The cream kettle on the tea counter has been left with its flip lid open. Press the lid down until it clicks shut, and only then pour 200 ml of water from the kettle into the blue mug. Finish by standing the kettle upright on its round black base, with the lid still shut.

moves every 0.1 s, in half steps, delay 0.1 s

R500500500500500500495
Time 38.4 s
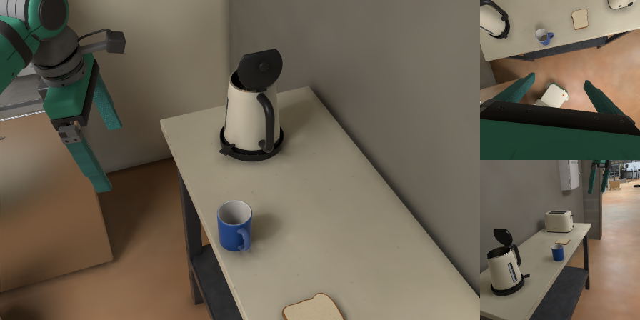C543 R451655425518598509503509400128e391622342

R506502509499492498500
R512506523497480497490
R523514540493462494500
R531518556492446490489
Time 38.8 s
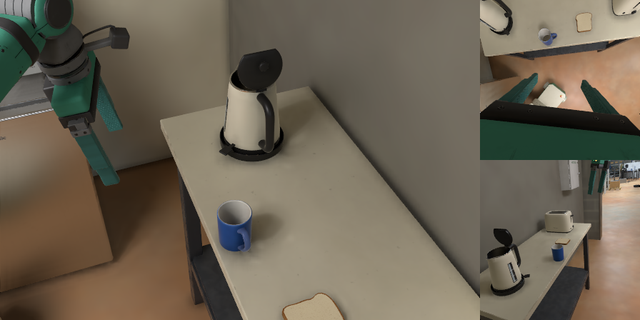C543 R453656429519598510514507401113e394622343

R538522567489436489500
R540524572488432487488
R541524574488432487500
R538522573488432487489
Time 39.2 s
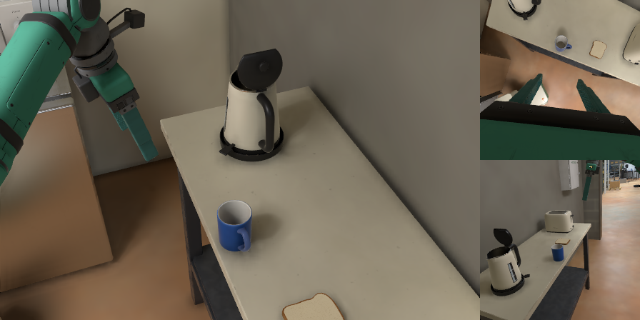C543 R462661444522597511559496420090e411627350

R538522573488432487500e576534549
R540524572488434486489
R541524574488434486500
R540522572485432484489
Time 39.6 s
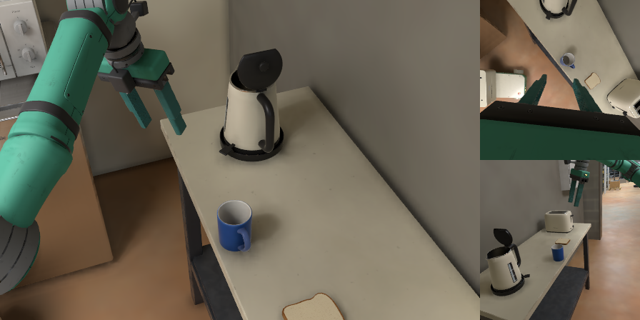C543 R470667460525596514590483460068e427634361

R540524572485432484500
R540524572485432484488
R540522572485434484500
R540522572484434483489
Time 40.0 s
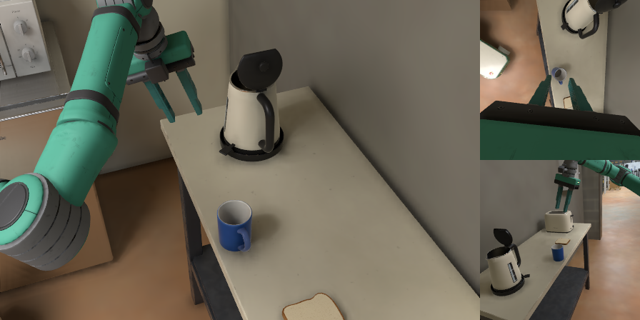C543 R479672476527595516595471513045e439638374

R540522572484434483500
R541522574484434483489e536524559
R540522572484434481500
R538524573482434481489
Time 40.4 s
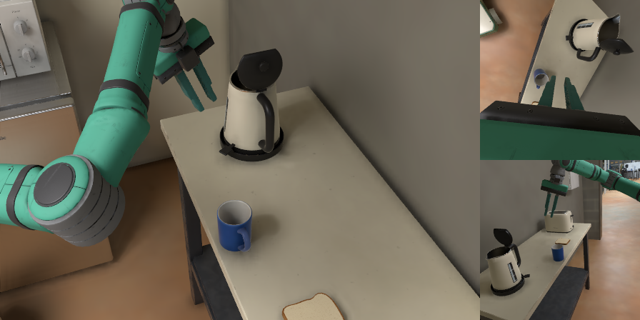C543 R488677492530594519571465561023e448642388

R540524572482434481500
R537522571481434480495
R543520569481434480500
R551520568481434480495
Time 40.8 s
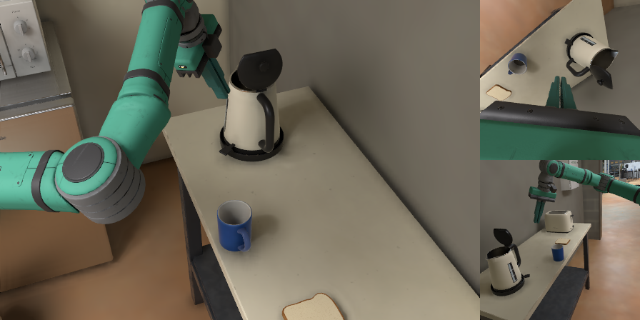C543 R497682508533592521527470592004e454645401

R562520563481436480500
R567520559480436478500
R572518551480436478500e513516553
R583516536481442480500e510518548
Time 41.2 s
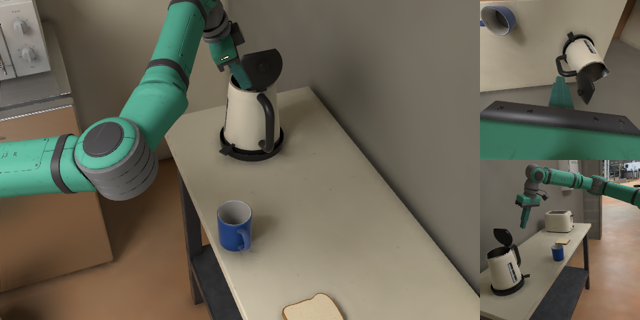C543 R511687522535591524475485596000e457647414

R575512521484454483500
R555508513488468487500
R531502507494482491500
R512500504
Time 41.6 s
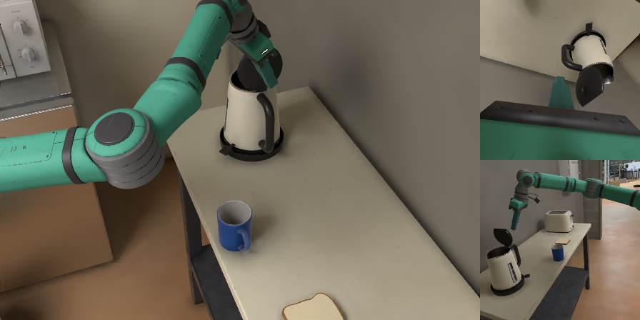C543 R525690527537590525445499584000e459649423

R504498499501498497500
hold
R498498501
R494498513
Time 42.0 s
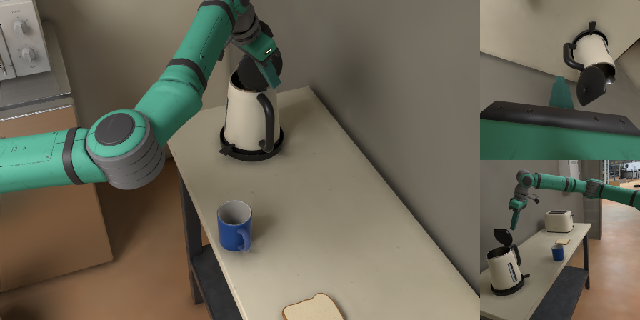C543 R525690527538589526444500583000e459650423

R490496530
R485494549
R480492564
R477494567
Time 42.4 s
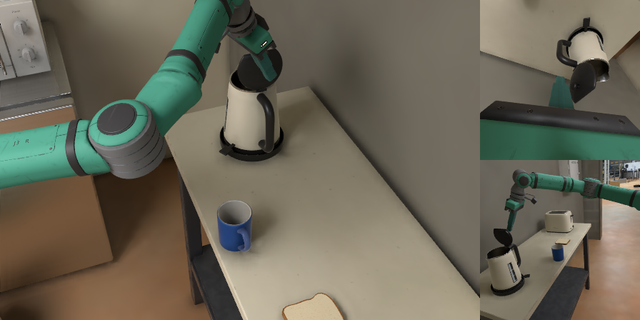C543 R523689535537589526444500583000e459649428

R476500564
R477504561
R479506560
R479512560
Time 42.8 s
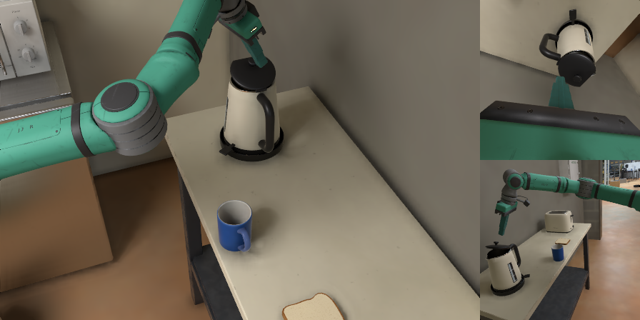C543 R518689549537589526444500583000e459647441

R478522558
R482530546
R489532530
R494528517
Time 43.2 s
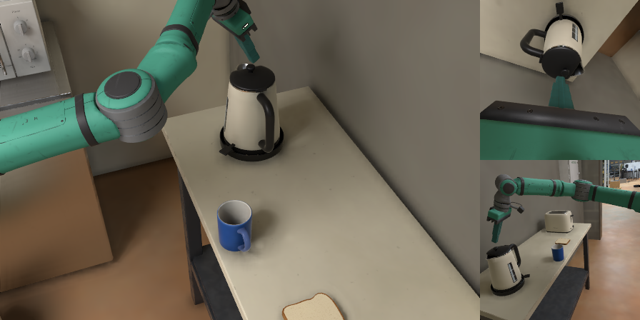C543 R514694560538589526444500583000e458649451

R497524508500500500500
R500520500
R502516499
R500516500
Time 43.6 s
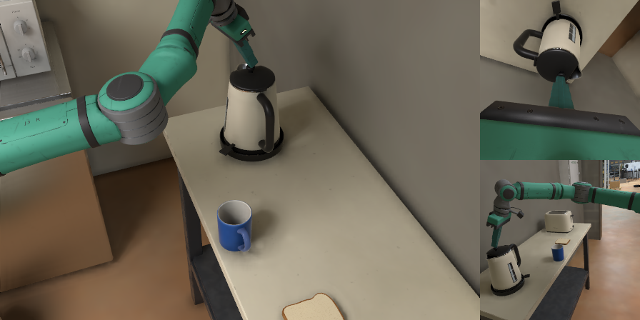C543 R513698562538589526444500583000e458651453

R500518500
hold
hold
R496502489498502501500e503506492
R492488475498504501511
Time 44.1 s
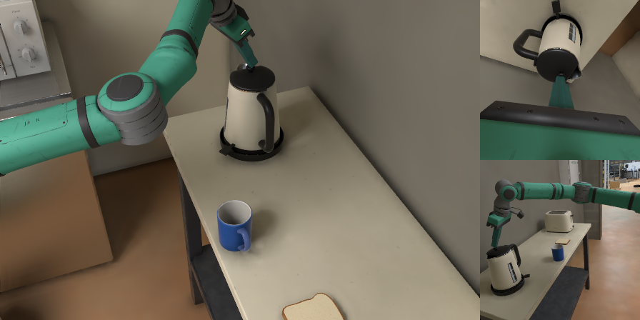C543 R513698562538589526444500583000e458651452

R490480448501508497500
R487478424500512494525
R489492408499514492500
R492508404501516491514
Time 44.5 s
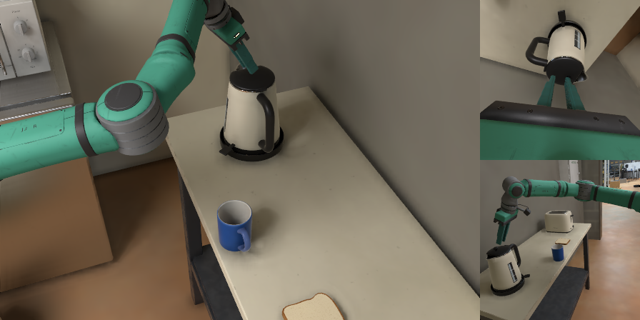C543 R511695551542588523449502586028e459649442

R498524404501518491500e502508415
R502538415500516494500
R516558442498514494500
R525568471499510496500
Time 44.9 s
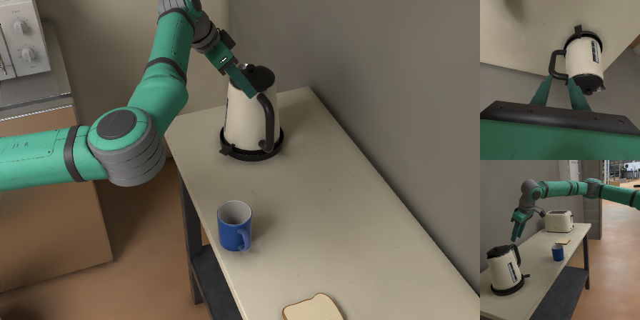C543 R510700531551584518460504592042e459650423

R520558492499506498500
R515538494501504497500
R506518498
hold
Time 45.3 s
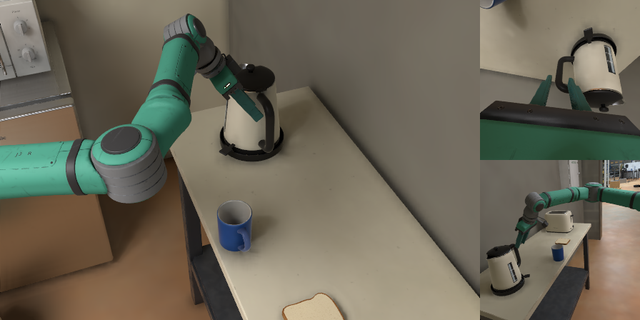C543 R515712527554583515466505594042e460656421

hold
hold
R510516504
R522536506
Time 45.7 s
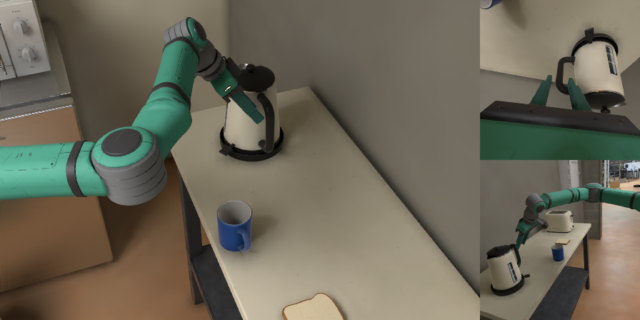C543 R515713527554583515466505594042e460656421

R532550509e504536516
R536552509e506538519
R534552510e503534518
R528544506
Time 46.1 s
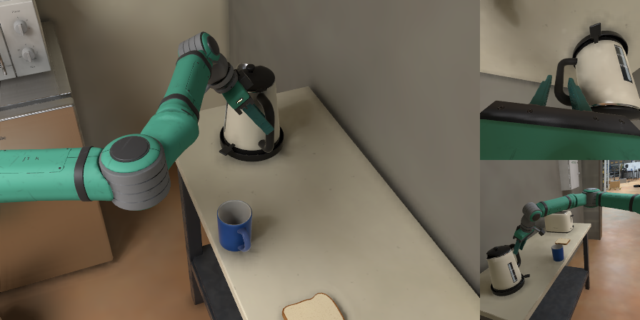C543 R522724529554583515466505594042e461663424

R522536506500500500500
R517526506
R510516503
hold
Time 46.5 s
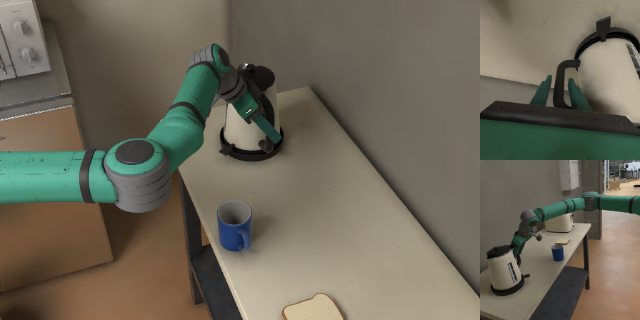C543 R527731531554583515466505594042e461668427

hold
R502498499500500500460
R502498499500500500460
R500500500500500500473
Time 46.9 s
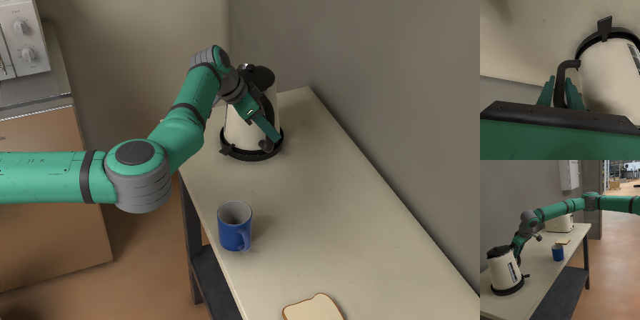C543 R527731531554583515466506594023e461668427

hold
hold
hold
R499488503499502498500
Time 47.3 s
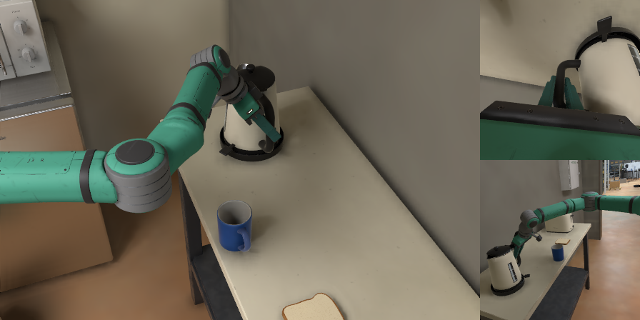C543 R527731531554583514466506594023e461668427

R497474503497500497500
R497456508495500498500
R496444510495500498500
R494438513499500498500
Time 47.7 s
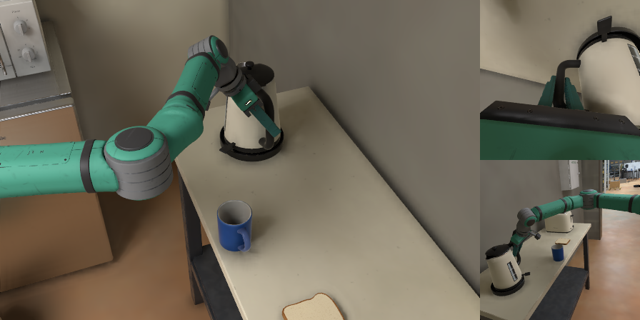C543 R527726531556583508466514593023e461664431

R493438509502500499500
R493450509503500501500
R495466509
R498482505507500501500
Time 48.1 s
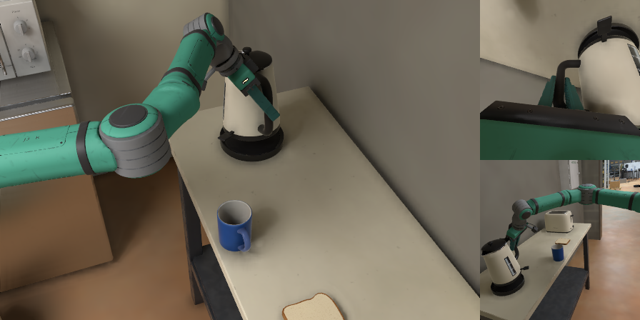C543 R525716533557582503466520592023e461656436

hold
hold
R498492501512500502500
R498492501512500504500
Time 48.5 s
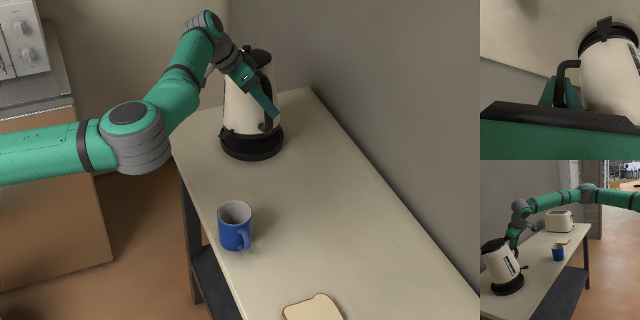C543 R526715533557582504466519592023e460655436

R497494499510500504500
R496494501510500503500
Re500510496
R497494503510500503500e501510497
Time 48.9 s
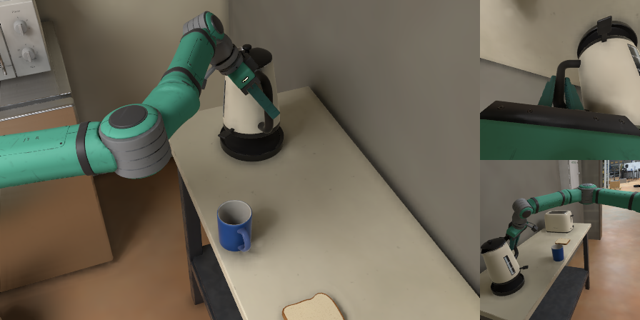C543 R526715533557582505466518593023e461656435

Re502510499
hold
hold
R501486487
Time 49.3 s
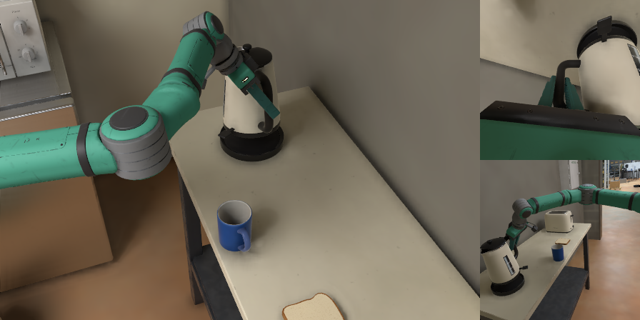C543 R526715533557582506466517593023e461656435

R507476469508498503500
R513464447508496503500
R517456435
R518450422507498501500
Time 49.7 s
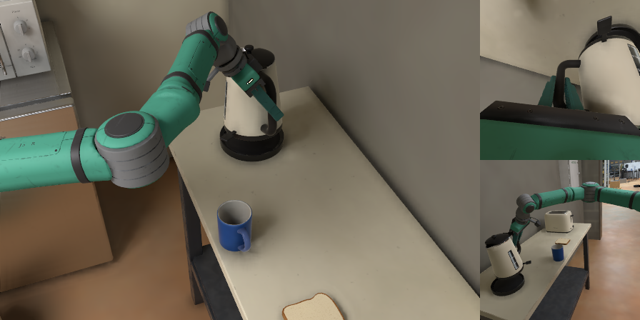C543 R528711524556582507464517592023e460654428

R522448416507496501500e489482425
R523448413506494500500e485484424
R523450411504494500500e484484427
R519452408501494497500e481482430
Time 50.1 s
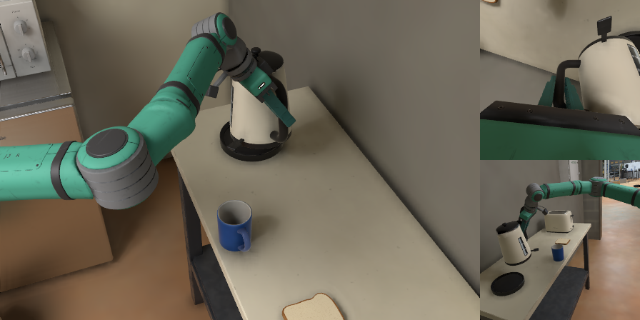C543 R533701505556582508460519590023e458649412

R520456406498494494500e477480432
R519460402493492494500e474480435
R519464402491492493500e473480438
R519464402493492492500e471480438
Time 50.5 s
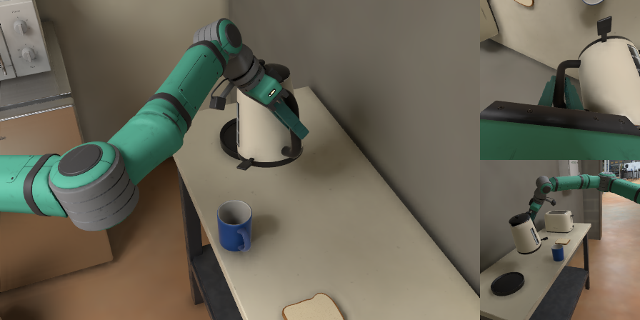C543 R538693484560580503456530584023e452644397

R519464402493492492500e468482437
R518464400490492491500e465484441
R516466401488492492500e465484445
R508474402486492491500e463484446
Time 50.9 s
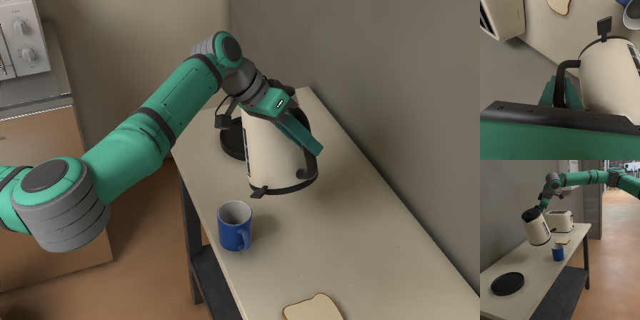C543 R543686462567574497453545576023e445639383

R500484408481494486500e463484450
R487498425478496483500e469486461
R477510438477498486500e476488473
R472516447478500487500e481490480
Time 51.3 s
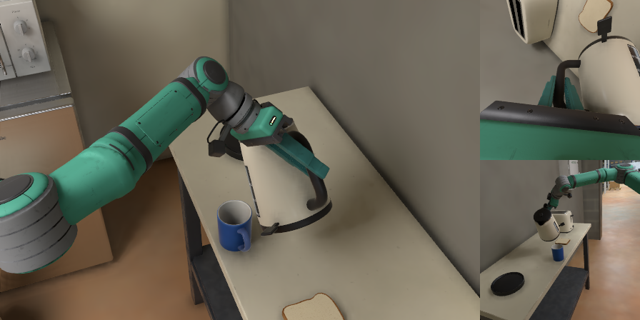C543 R542685443577562486459566563023e437635372

R472518447478500487500e485492484
R471518454475500486500e489496489
R469518461475500486500e496498495
R467518477478500487500e504498505
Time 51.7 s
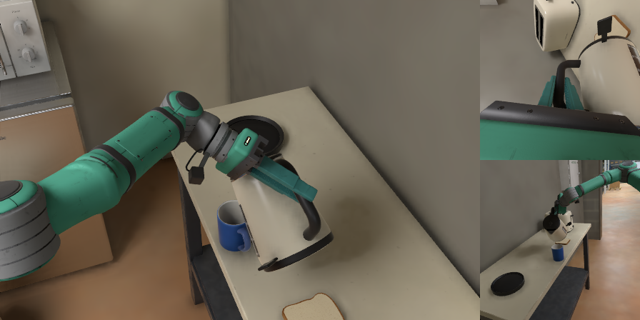C543 R537690432585545473470583546023e433634368

R467516492483500490500e512500513
R473510502489500494500e513502516
R482504503492500497500e512502514
Re509500512
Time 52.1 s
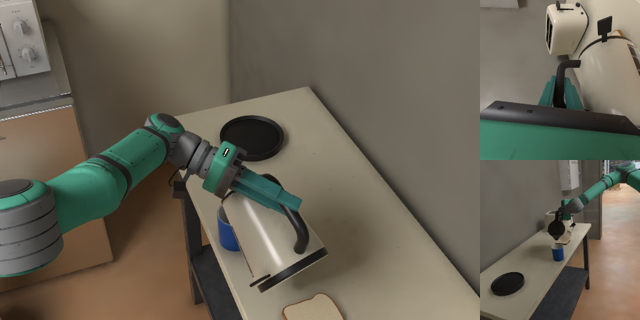C543 R530694430588534467477591535023e434634369

R496496501
hold
hold
hold
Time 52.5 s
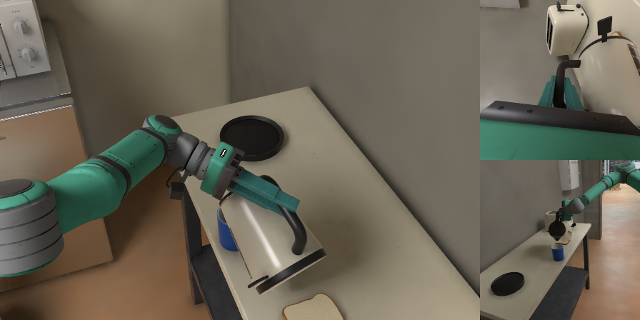C543 R530694430588534468477591534023e434634369

hold
hold
hold
hold
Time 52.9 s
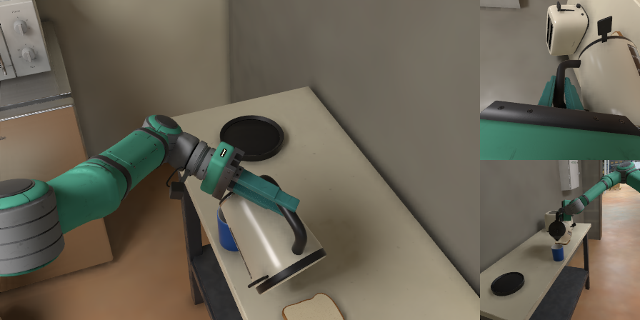C543 R530694430588534468477591534023e434634369

hold
hold
hold
hold
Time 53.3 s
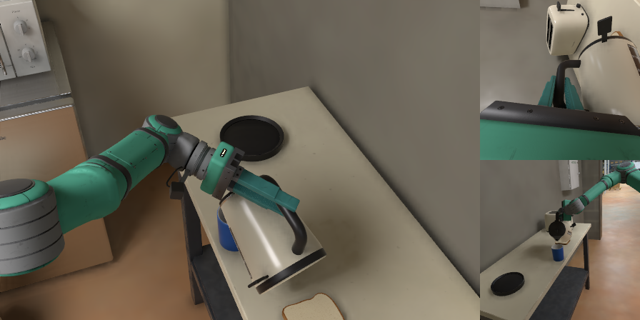C543 R530694430588534468477591534023e434634369

hold
hold
hold
hold
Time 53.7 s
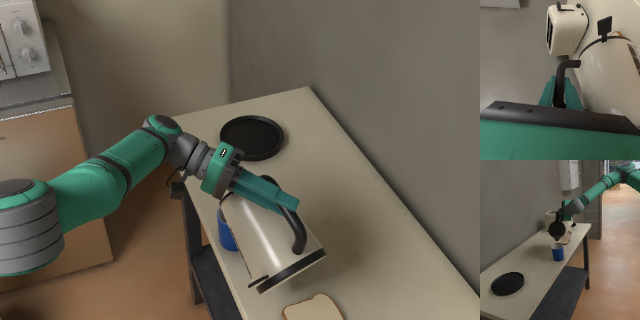C543 R530694430588534468477591534023e434634369

hold
hold
R496490506496500495500
R494486513491500493500
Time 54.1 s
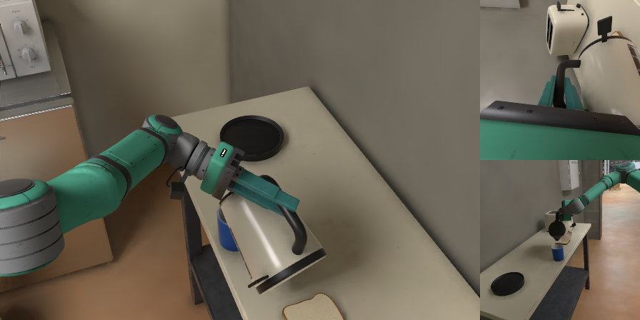C543 R530694430588533467478592534023e434634369

R490482519488500492500
R486480523488500492500
R487480520488502492500
R489480515488502492500
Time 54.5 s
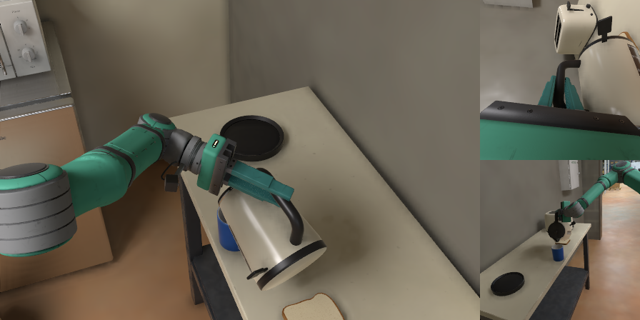C543 R528691435590524465484596524023e438633375

R491482510491500493500
R492488507491500493500
R496490506491500495500
hold
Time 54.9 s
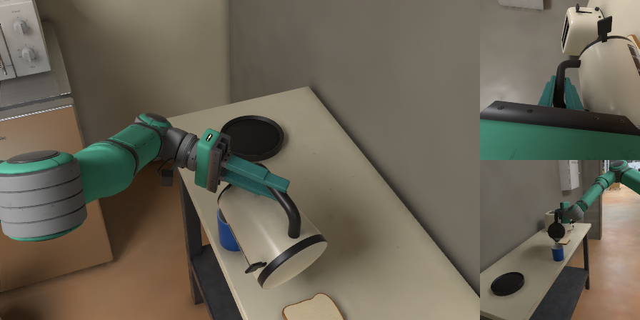C543 R526688437591517462489598517023e440631380

R498494501
R498494501497500497500
hold
hold
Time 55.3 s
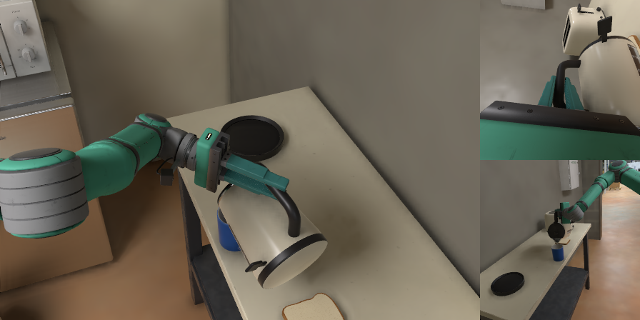C543 R526688437591516462489598516023e441631381

R498494501497500499500
Re502506499
R497494503496500495500
R494490507493500494500
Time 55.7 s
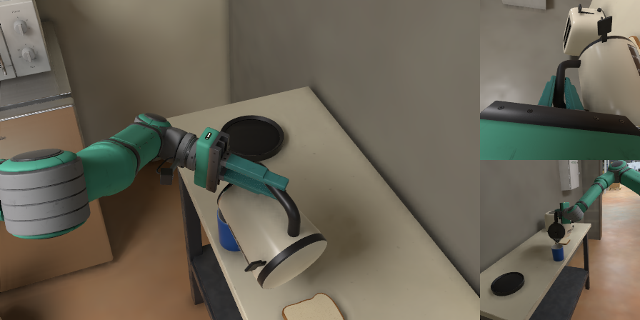C543 R526688437591516462489598515023e441632381

R492486512491500493500
R492484512491500495500
R494488511491500495500
R493488509491500495500
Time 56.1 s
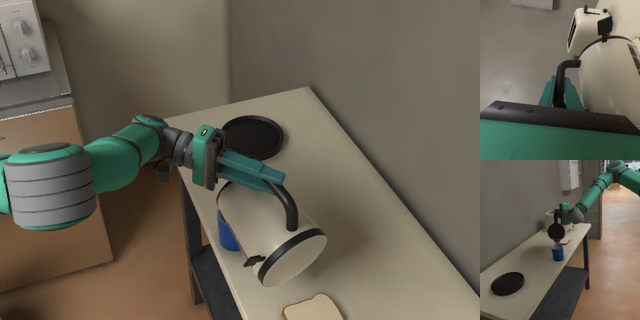C543 R524686440592510461493599509023e443631384

R496490506
R497492503497500497500
hold
hold
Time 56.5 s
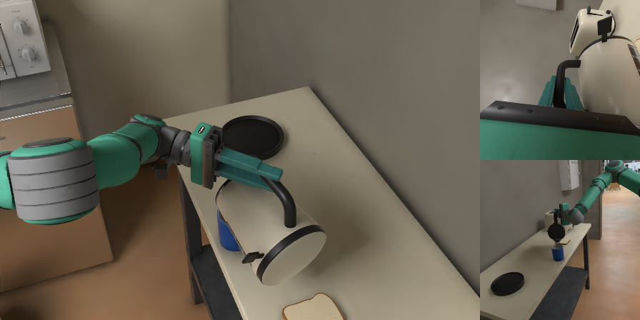C543 R524686441592508461495600507023e443631386

hold
R499492503496500495500
R496490506493500494500
R494490507492500497500
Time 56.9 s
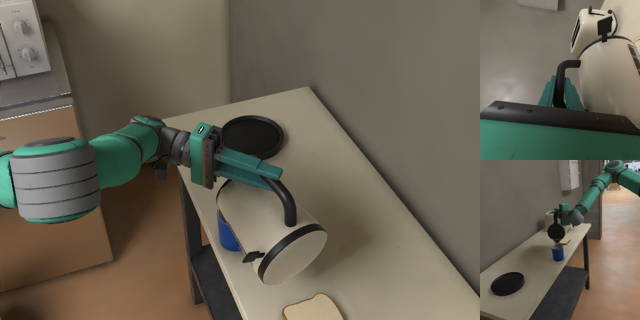C543 R523685441592506461496600506023e444631387

R496490506
R496490506496500495500
R495492504495500493500
R499494503
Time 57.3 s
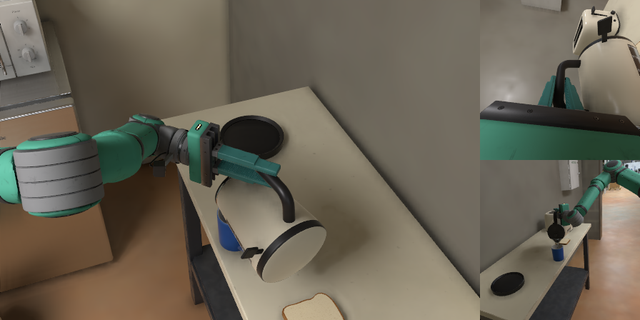C543 R522684443592503461498600503023e445631389

R501494502497500499500
hold
hold
hold
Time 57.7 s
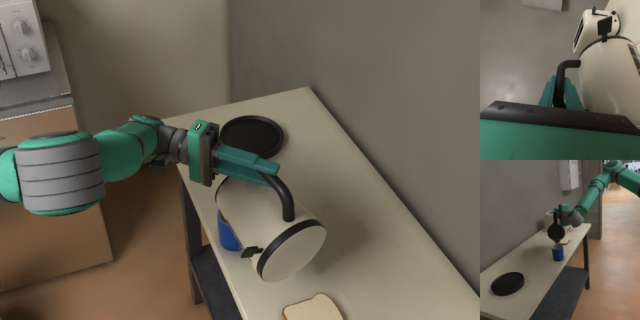C543 R522684443592503461497600503023e445630389

hold
R498492501
R497492499497500497500
hold
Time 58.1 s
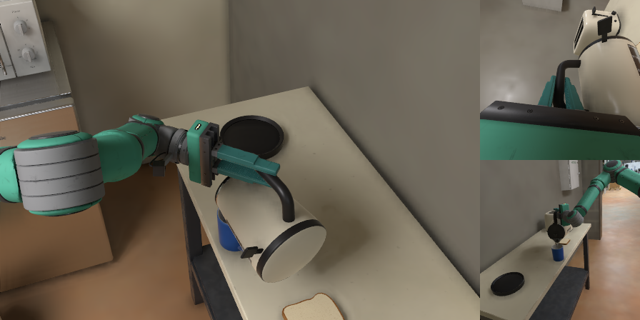C543 R522684443592503461498600503023e445630389

R500496500
R501494502
R501494502
hold
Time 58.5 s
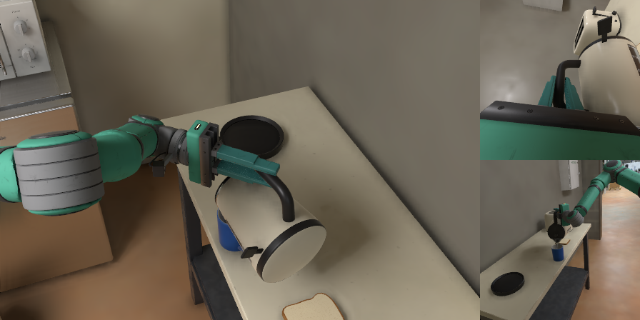C543 R522684443592503461498600502023e445630389

hold
hold
hold
hold
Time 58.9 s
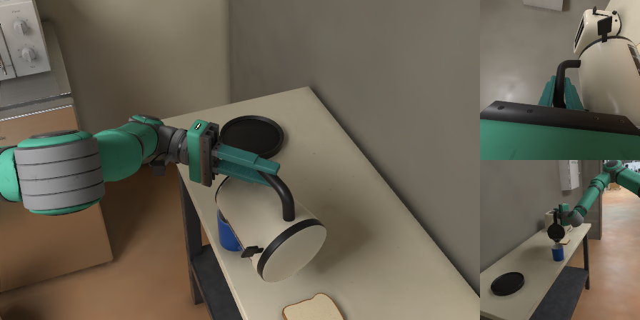C543 R522684443592503461498600502023e445630390

hold
hold
hold
hold
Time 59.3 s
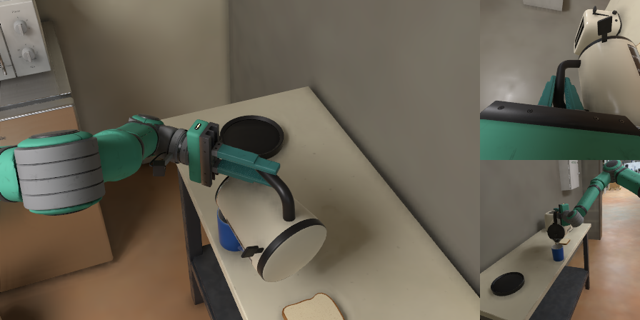C543 R522684443592503461498600502023e445630390

hold
hold
hold
hold
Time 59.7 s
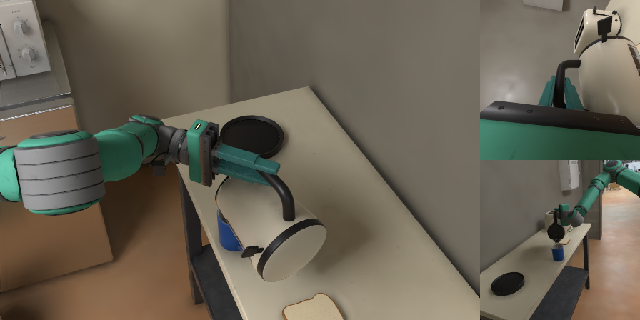C543 R523684443592503461498600502023e445630389

hold
R497494499
hold
R499494498
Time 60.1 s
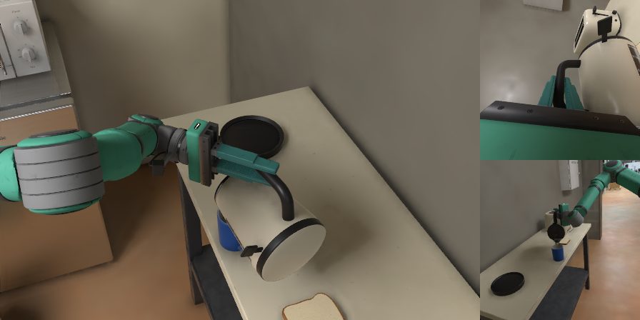C543 R522684443592503461498600502023e445630390

R501496497
hold
hold
hold
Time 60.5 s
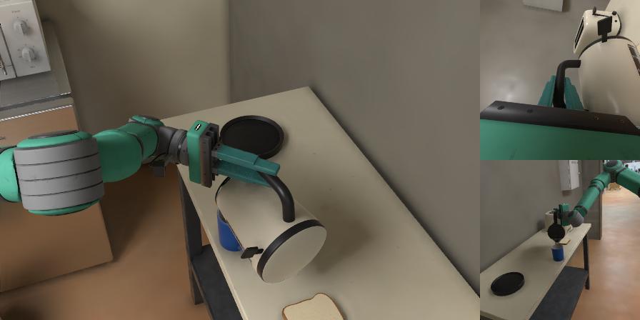C543 R522684443592503461498600502023e445630389

R499494503
R498494505
hold
hold
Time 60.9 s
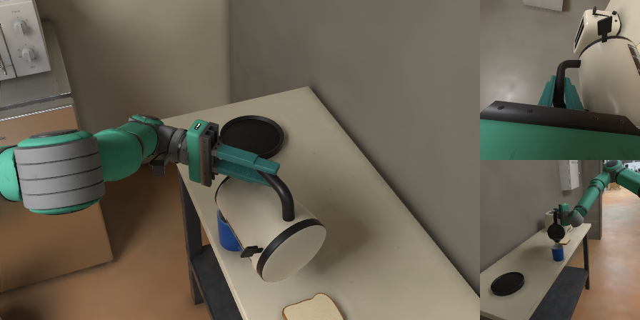C543 R522684443592503461498600502023e445630390

hold
hold
R506502489503500503500
R513510480509500507500
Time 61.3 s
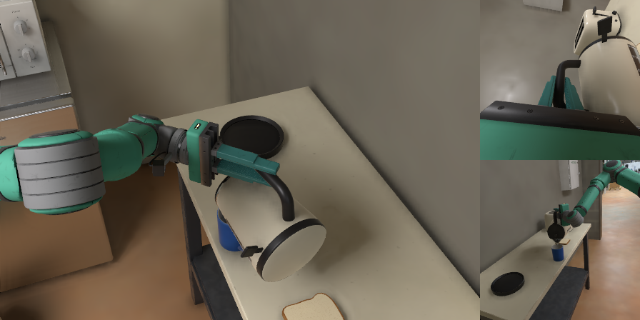C543 R522684443592504461497600503023e445630390

R519516471514500509500
R520516470516500509500e481512454
R515512472512500508500
R509508484506500504500
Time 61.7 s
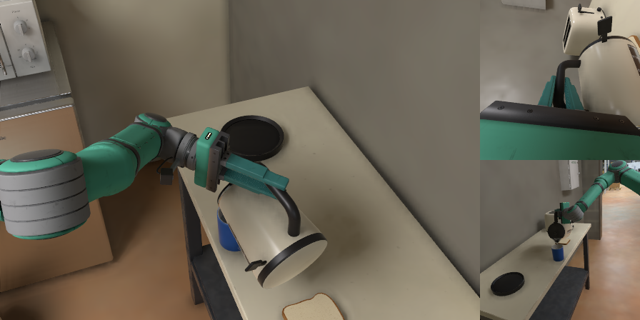C543 R526689437591517462488598517023e441632381

R504502494503500501500
hold
hold
hold
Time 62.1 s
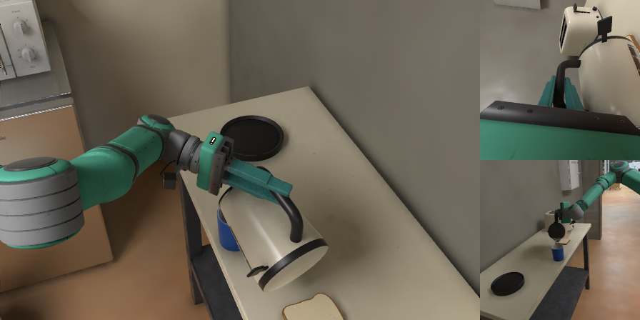C543 R527690435591520463486597519023e440633378

hold
hold
hold
hold
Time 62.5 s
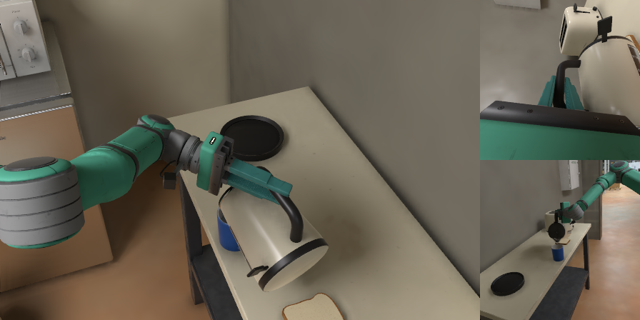C543 R527690435591520463487597519023e440633378

hold
hold
hold
hold
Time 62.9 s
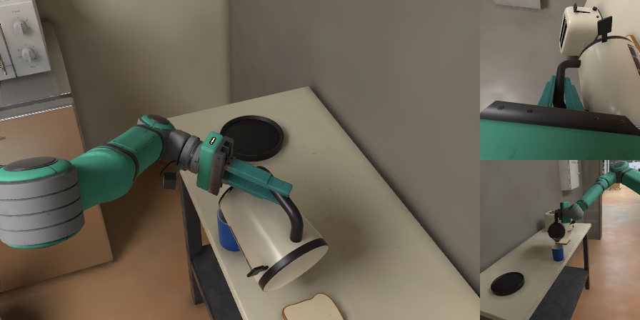C543 R527690435591520463487597519023e440633378

hold
hold
hold
hold
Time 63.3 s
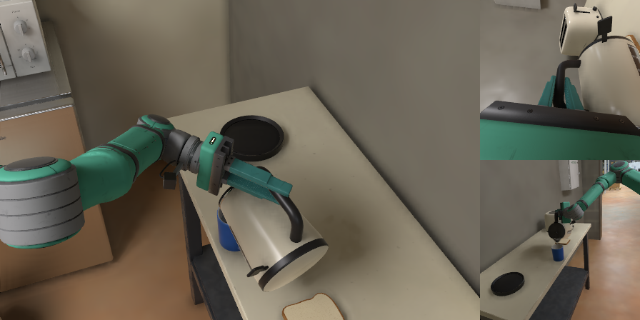C543 R527690435591520463487597519023e440633378

hold
hold
hold
hold
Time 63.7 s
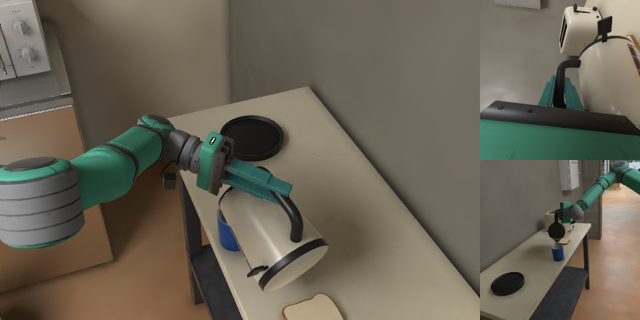C543 R527690435591520463487597519023e440633378

hold
hold
hold
hold
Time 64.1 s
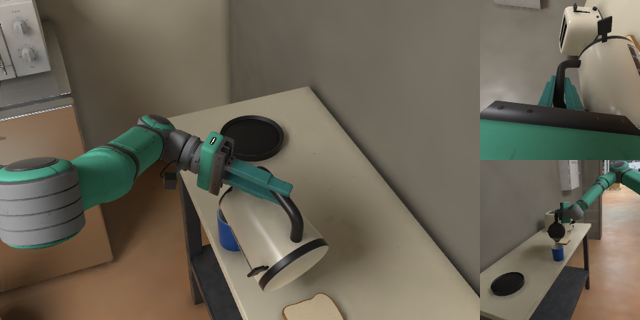C543 R528690435591520463487597519023e440633378

R498494501
hold
R499496503
hold
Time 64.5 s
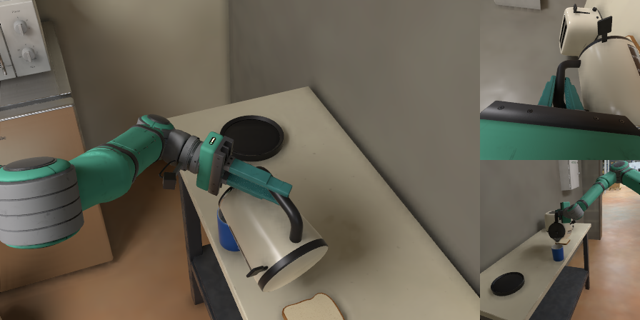C543 R527690435591520463487597519023e439633378

hold
R500494500
hold
hold
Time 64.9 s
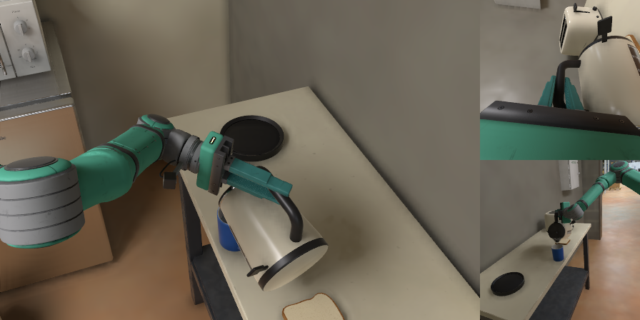C543 R527690436591520463486597519023e440633378

R499496496
hold
hold
R499494503
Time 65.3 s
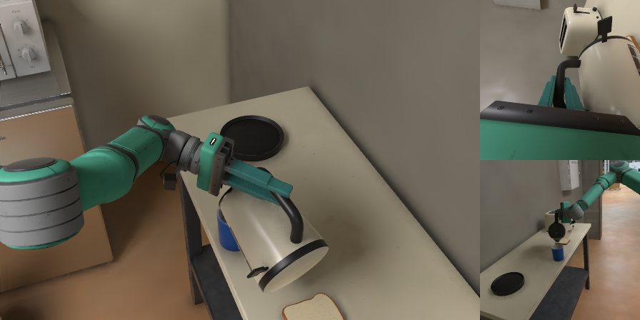C543 R528690435591520463487597519023e440632378

R501494502501500502500
R510496492506500504500
R517496484514500507500
R526496479520500511500
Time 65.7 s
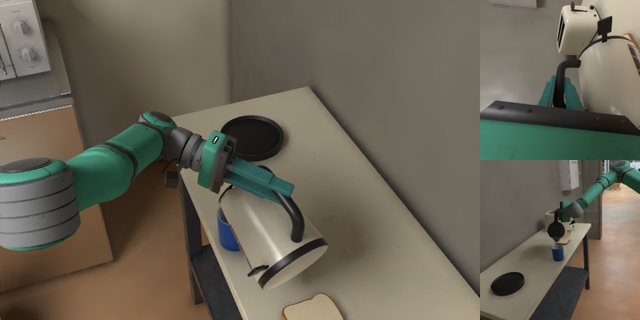C543 R529690435590525464483596523023e439632377

R532490483523500514500
R533488491526500516500
R530484511528500517500e491510482
R528480532529500519500e503512497
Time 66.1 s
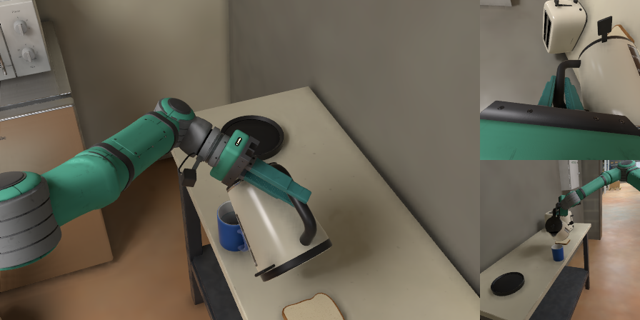C543 R536689432585544471470586542023e433632370

R526476548531500518500e511508511
R524474555530500516500e515506516
R523476558530500516500e520510522
R519478563531502518500e524512527
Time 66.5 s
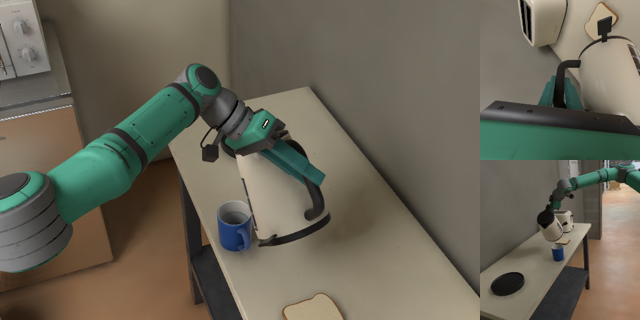C543 R542685444575564485457566562023e437635373

R510488578530504516500e530514537
R497504594527506513500e536516548
R483516604524508512500e538518556
R476522607522508513500e536518559
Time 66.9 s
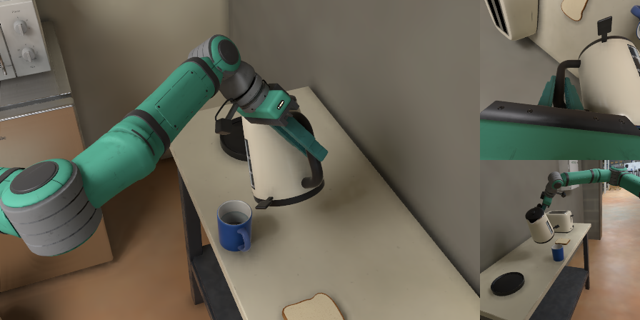C543 R543685461568573494454549574023e443637380

R475522605520510511500e535518561
R475524605520510511500e532520563
R475524605522508511500e528524560
R475524603522506513500e526526559
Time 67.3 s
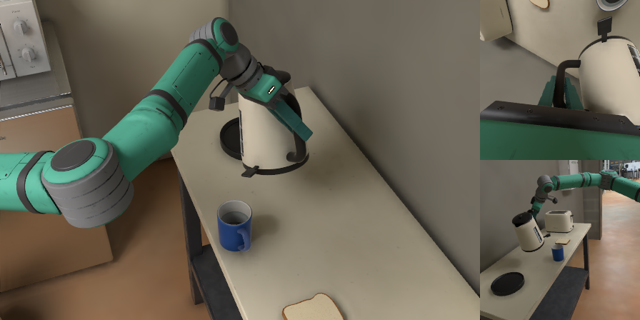C543 R538692487563578500458534584023e453642399

R474528601520508511500e524528559
R472536597519508510500e521532558
R473544595518506508500e520536555
R473550593516504509500e517540553
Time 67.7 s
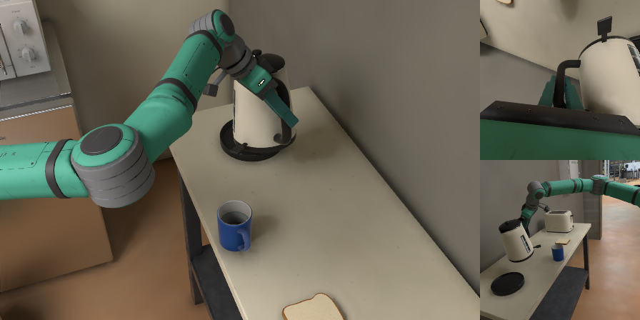C543 R533700505559581503462524589023e457647410

R475554592516504509500e515542552
R475556588516504509500e511544549
R478556574516504507500e509544537
R481560555516502507500e506546519
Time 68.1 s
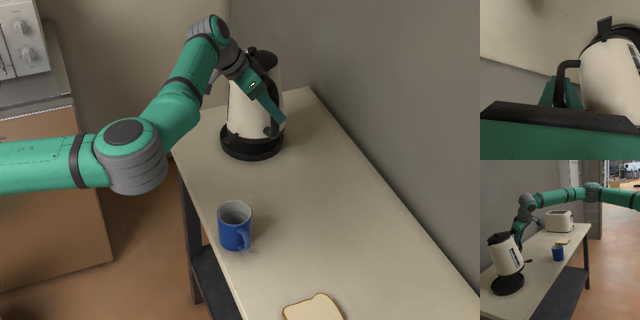C543 R528713525556582507465515593023e460655425

R490554530513500506500e504542500
R495540509e503532486
R497520499e501520480
R499504498508500503500e501510480
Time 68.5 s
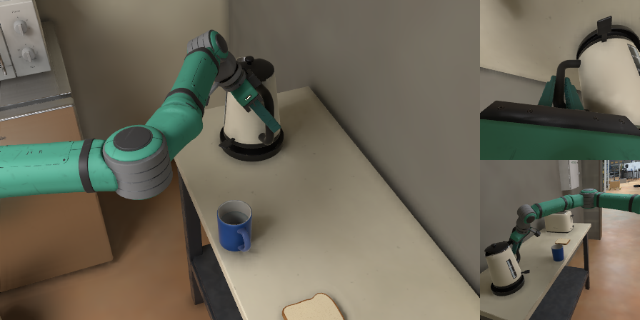C543 R527725530555583510466512593023e461663430

R495496504e500506485
R496494501e500504485
R499494498510500503500e500504483
R501494497512500504500e500504483
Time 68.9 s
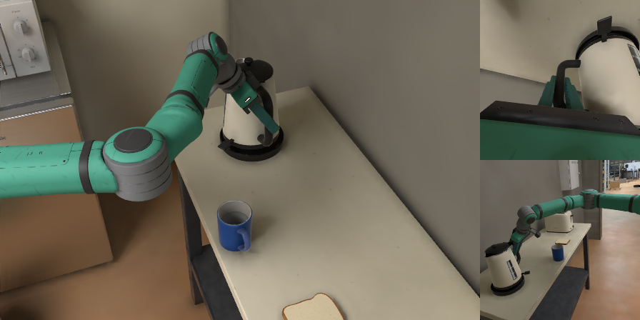C543 R526726531555583510466511593023e461664430

hold
R498494501510500503500
R498494501510500503500
R498494501
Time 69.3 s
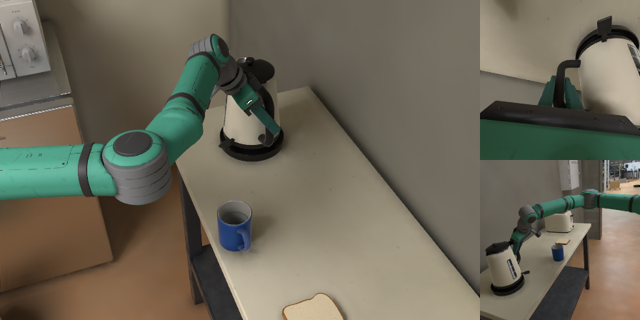C543 R526726530554583513466508594023e461664428

R497498503508500503500
R497508503510500503500
R499516503
R498518501
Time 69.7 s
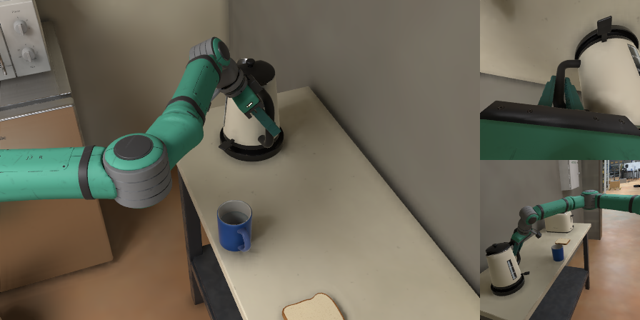C543 R527728530554583514466506594023e461665427

R496514501
R497510499510500503500
R498504501
hold
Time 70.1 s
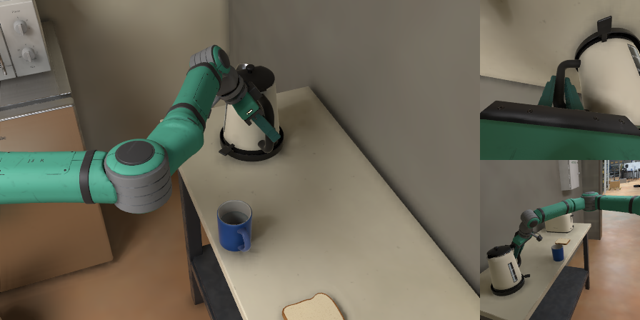C543 R527732530554583515466505594023e461668427

R498498501
hold
hold
R499504503498500501521
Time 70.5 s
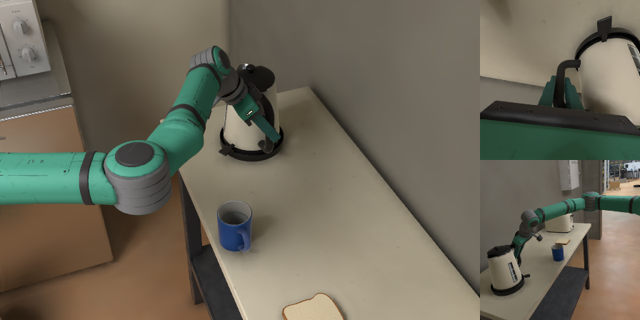C543 R527732530553583515466505594023e462668426

R499504503
hold
hold
R493492499
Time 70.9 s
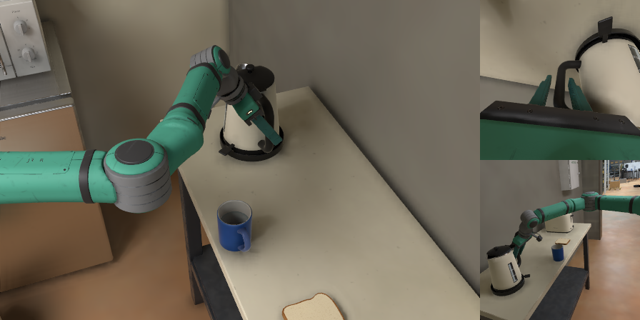C543 R526732530553583514466506594044e461668427

R483474496
R471452492
R457434489
R448420484501500502515
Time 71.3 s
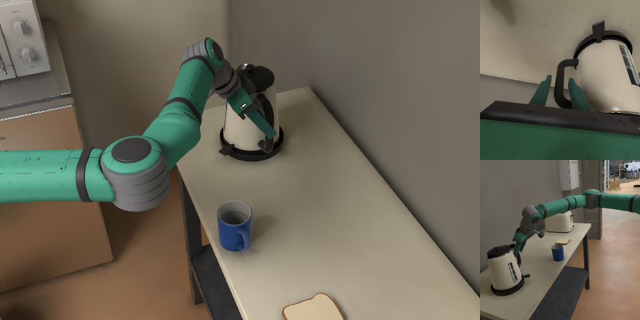C543 R520722529554583515466505594044e461662424

R447414480500498504500e493454471
R447416476500496506540e491458467
R450420473502494510540e490460463
R459434473501492513539
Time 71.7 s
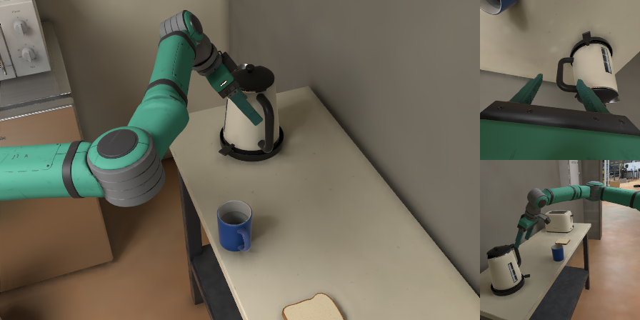C543 R510706525551584517464503593099e460654418

R471454481500494511500
R483474490500496506500
R493488494
hold
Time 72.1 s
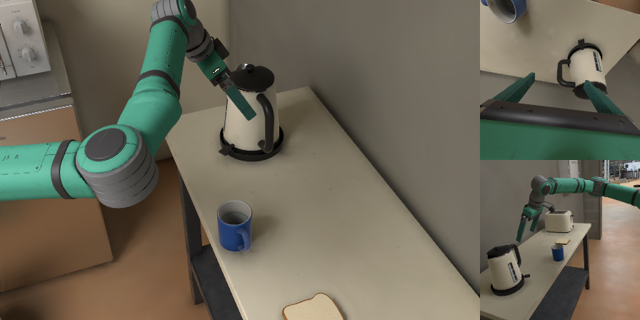C543 R504697521545587520460500592128e458649412

hold
hold
hold
hold
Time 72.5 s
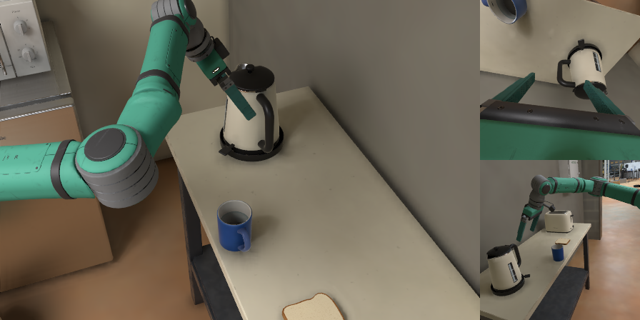C543 R504697521545587519460500592128e458649412

R500502500
R502502499
hold
hold
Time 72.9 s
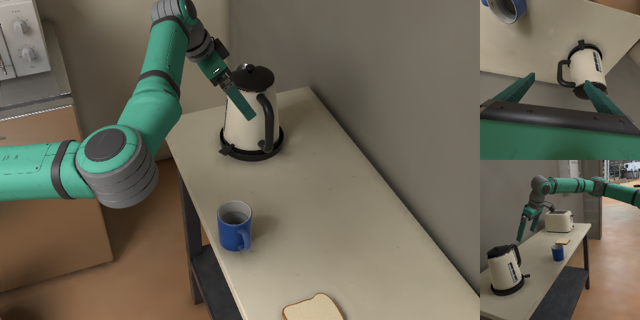C543 R505697521545587519460500592128e458649412

hold
hold
hold
hold
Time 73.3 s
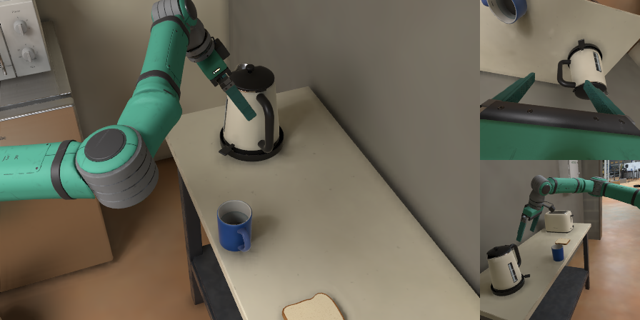C543 R505697521545587519460500592128e458649412

hold
hold
hold
hold
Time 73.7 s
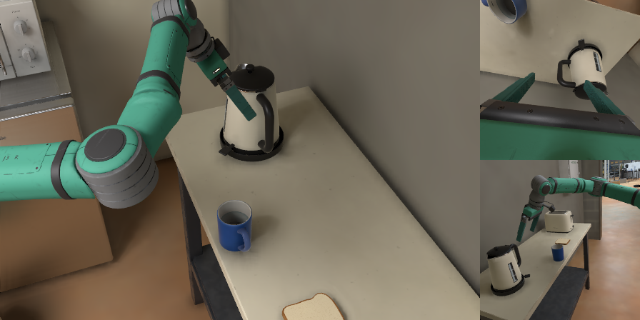C543 R505697521545587519460500592128e458649412

hold
hold
hold
hold
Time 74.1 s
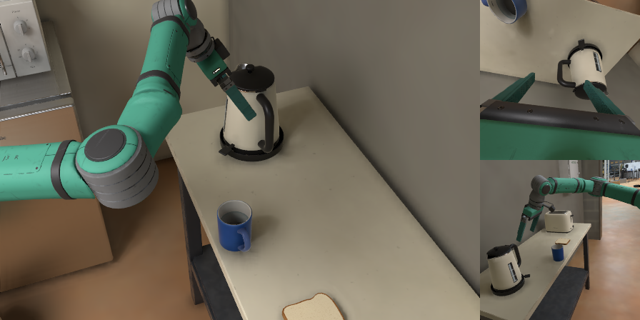C543 R505697521545587519460500592128e458649412

hold
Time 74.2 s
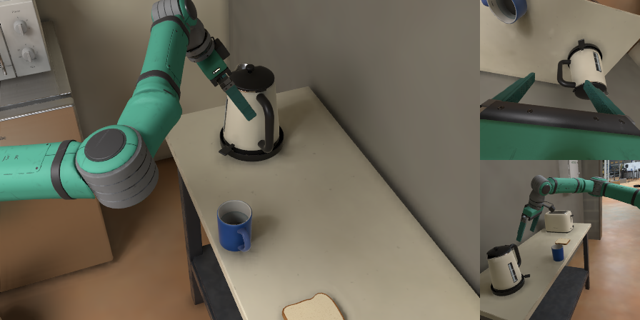C543 R505697521545587519460500592128e458649412

hold
hold
hold
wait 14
R498500501
done
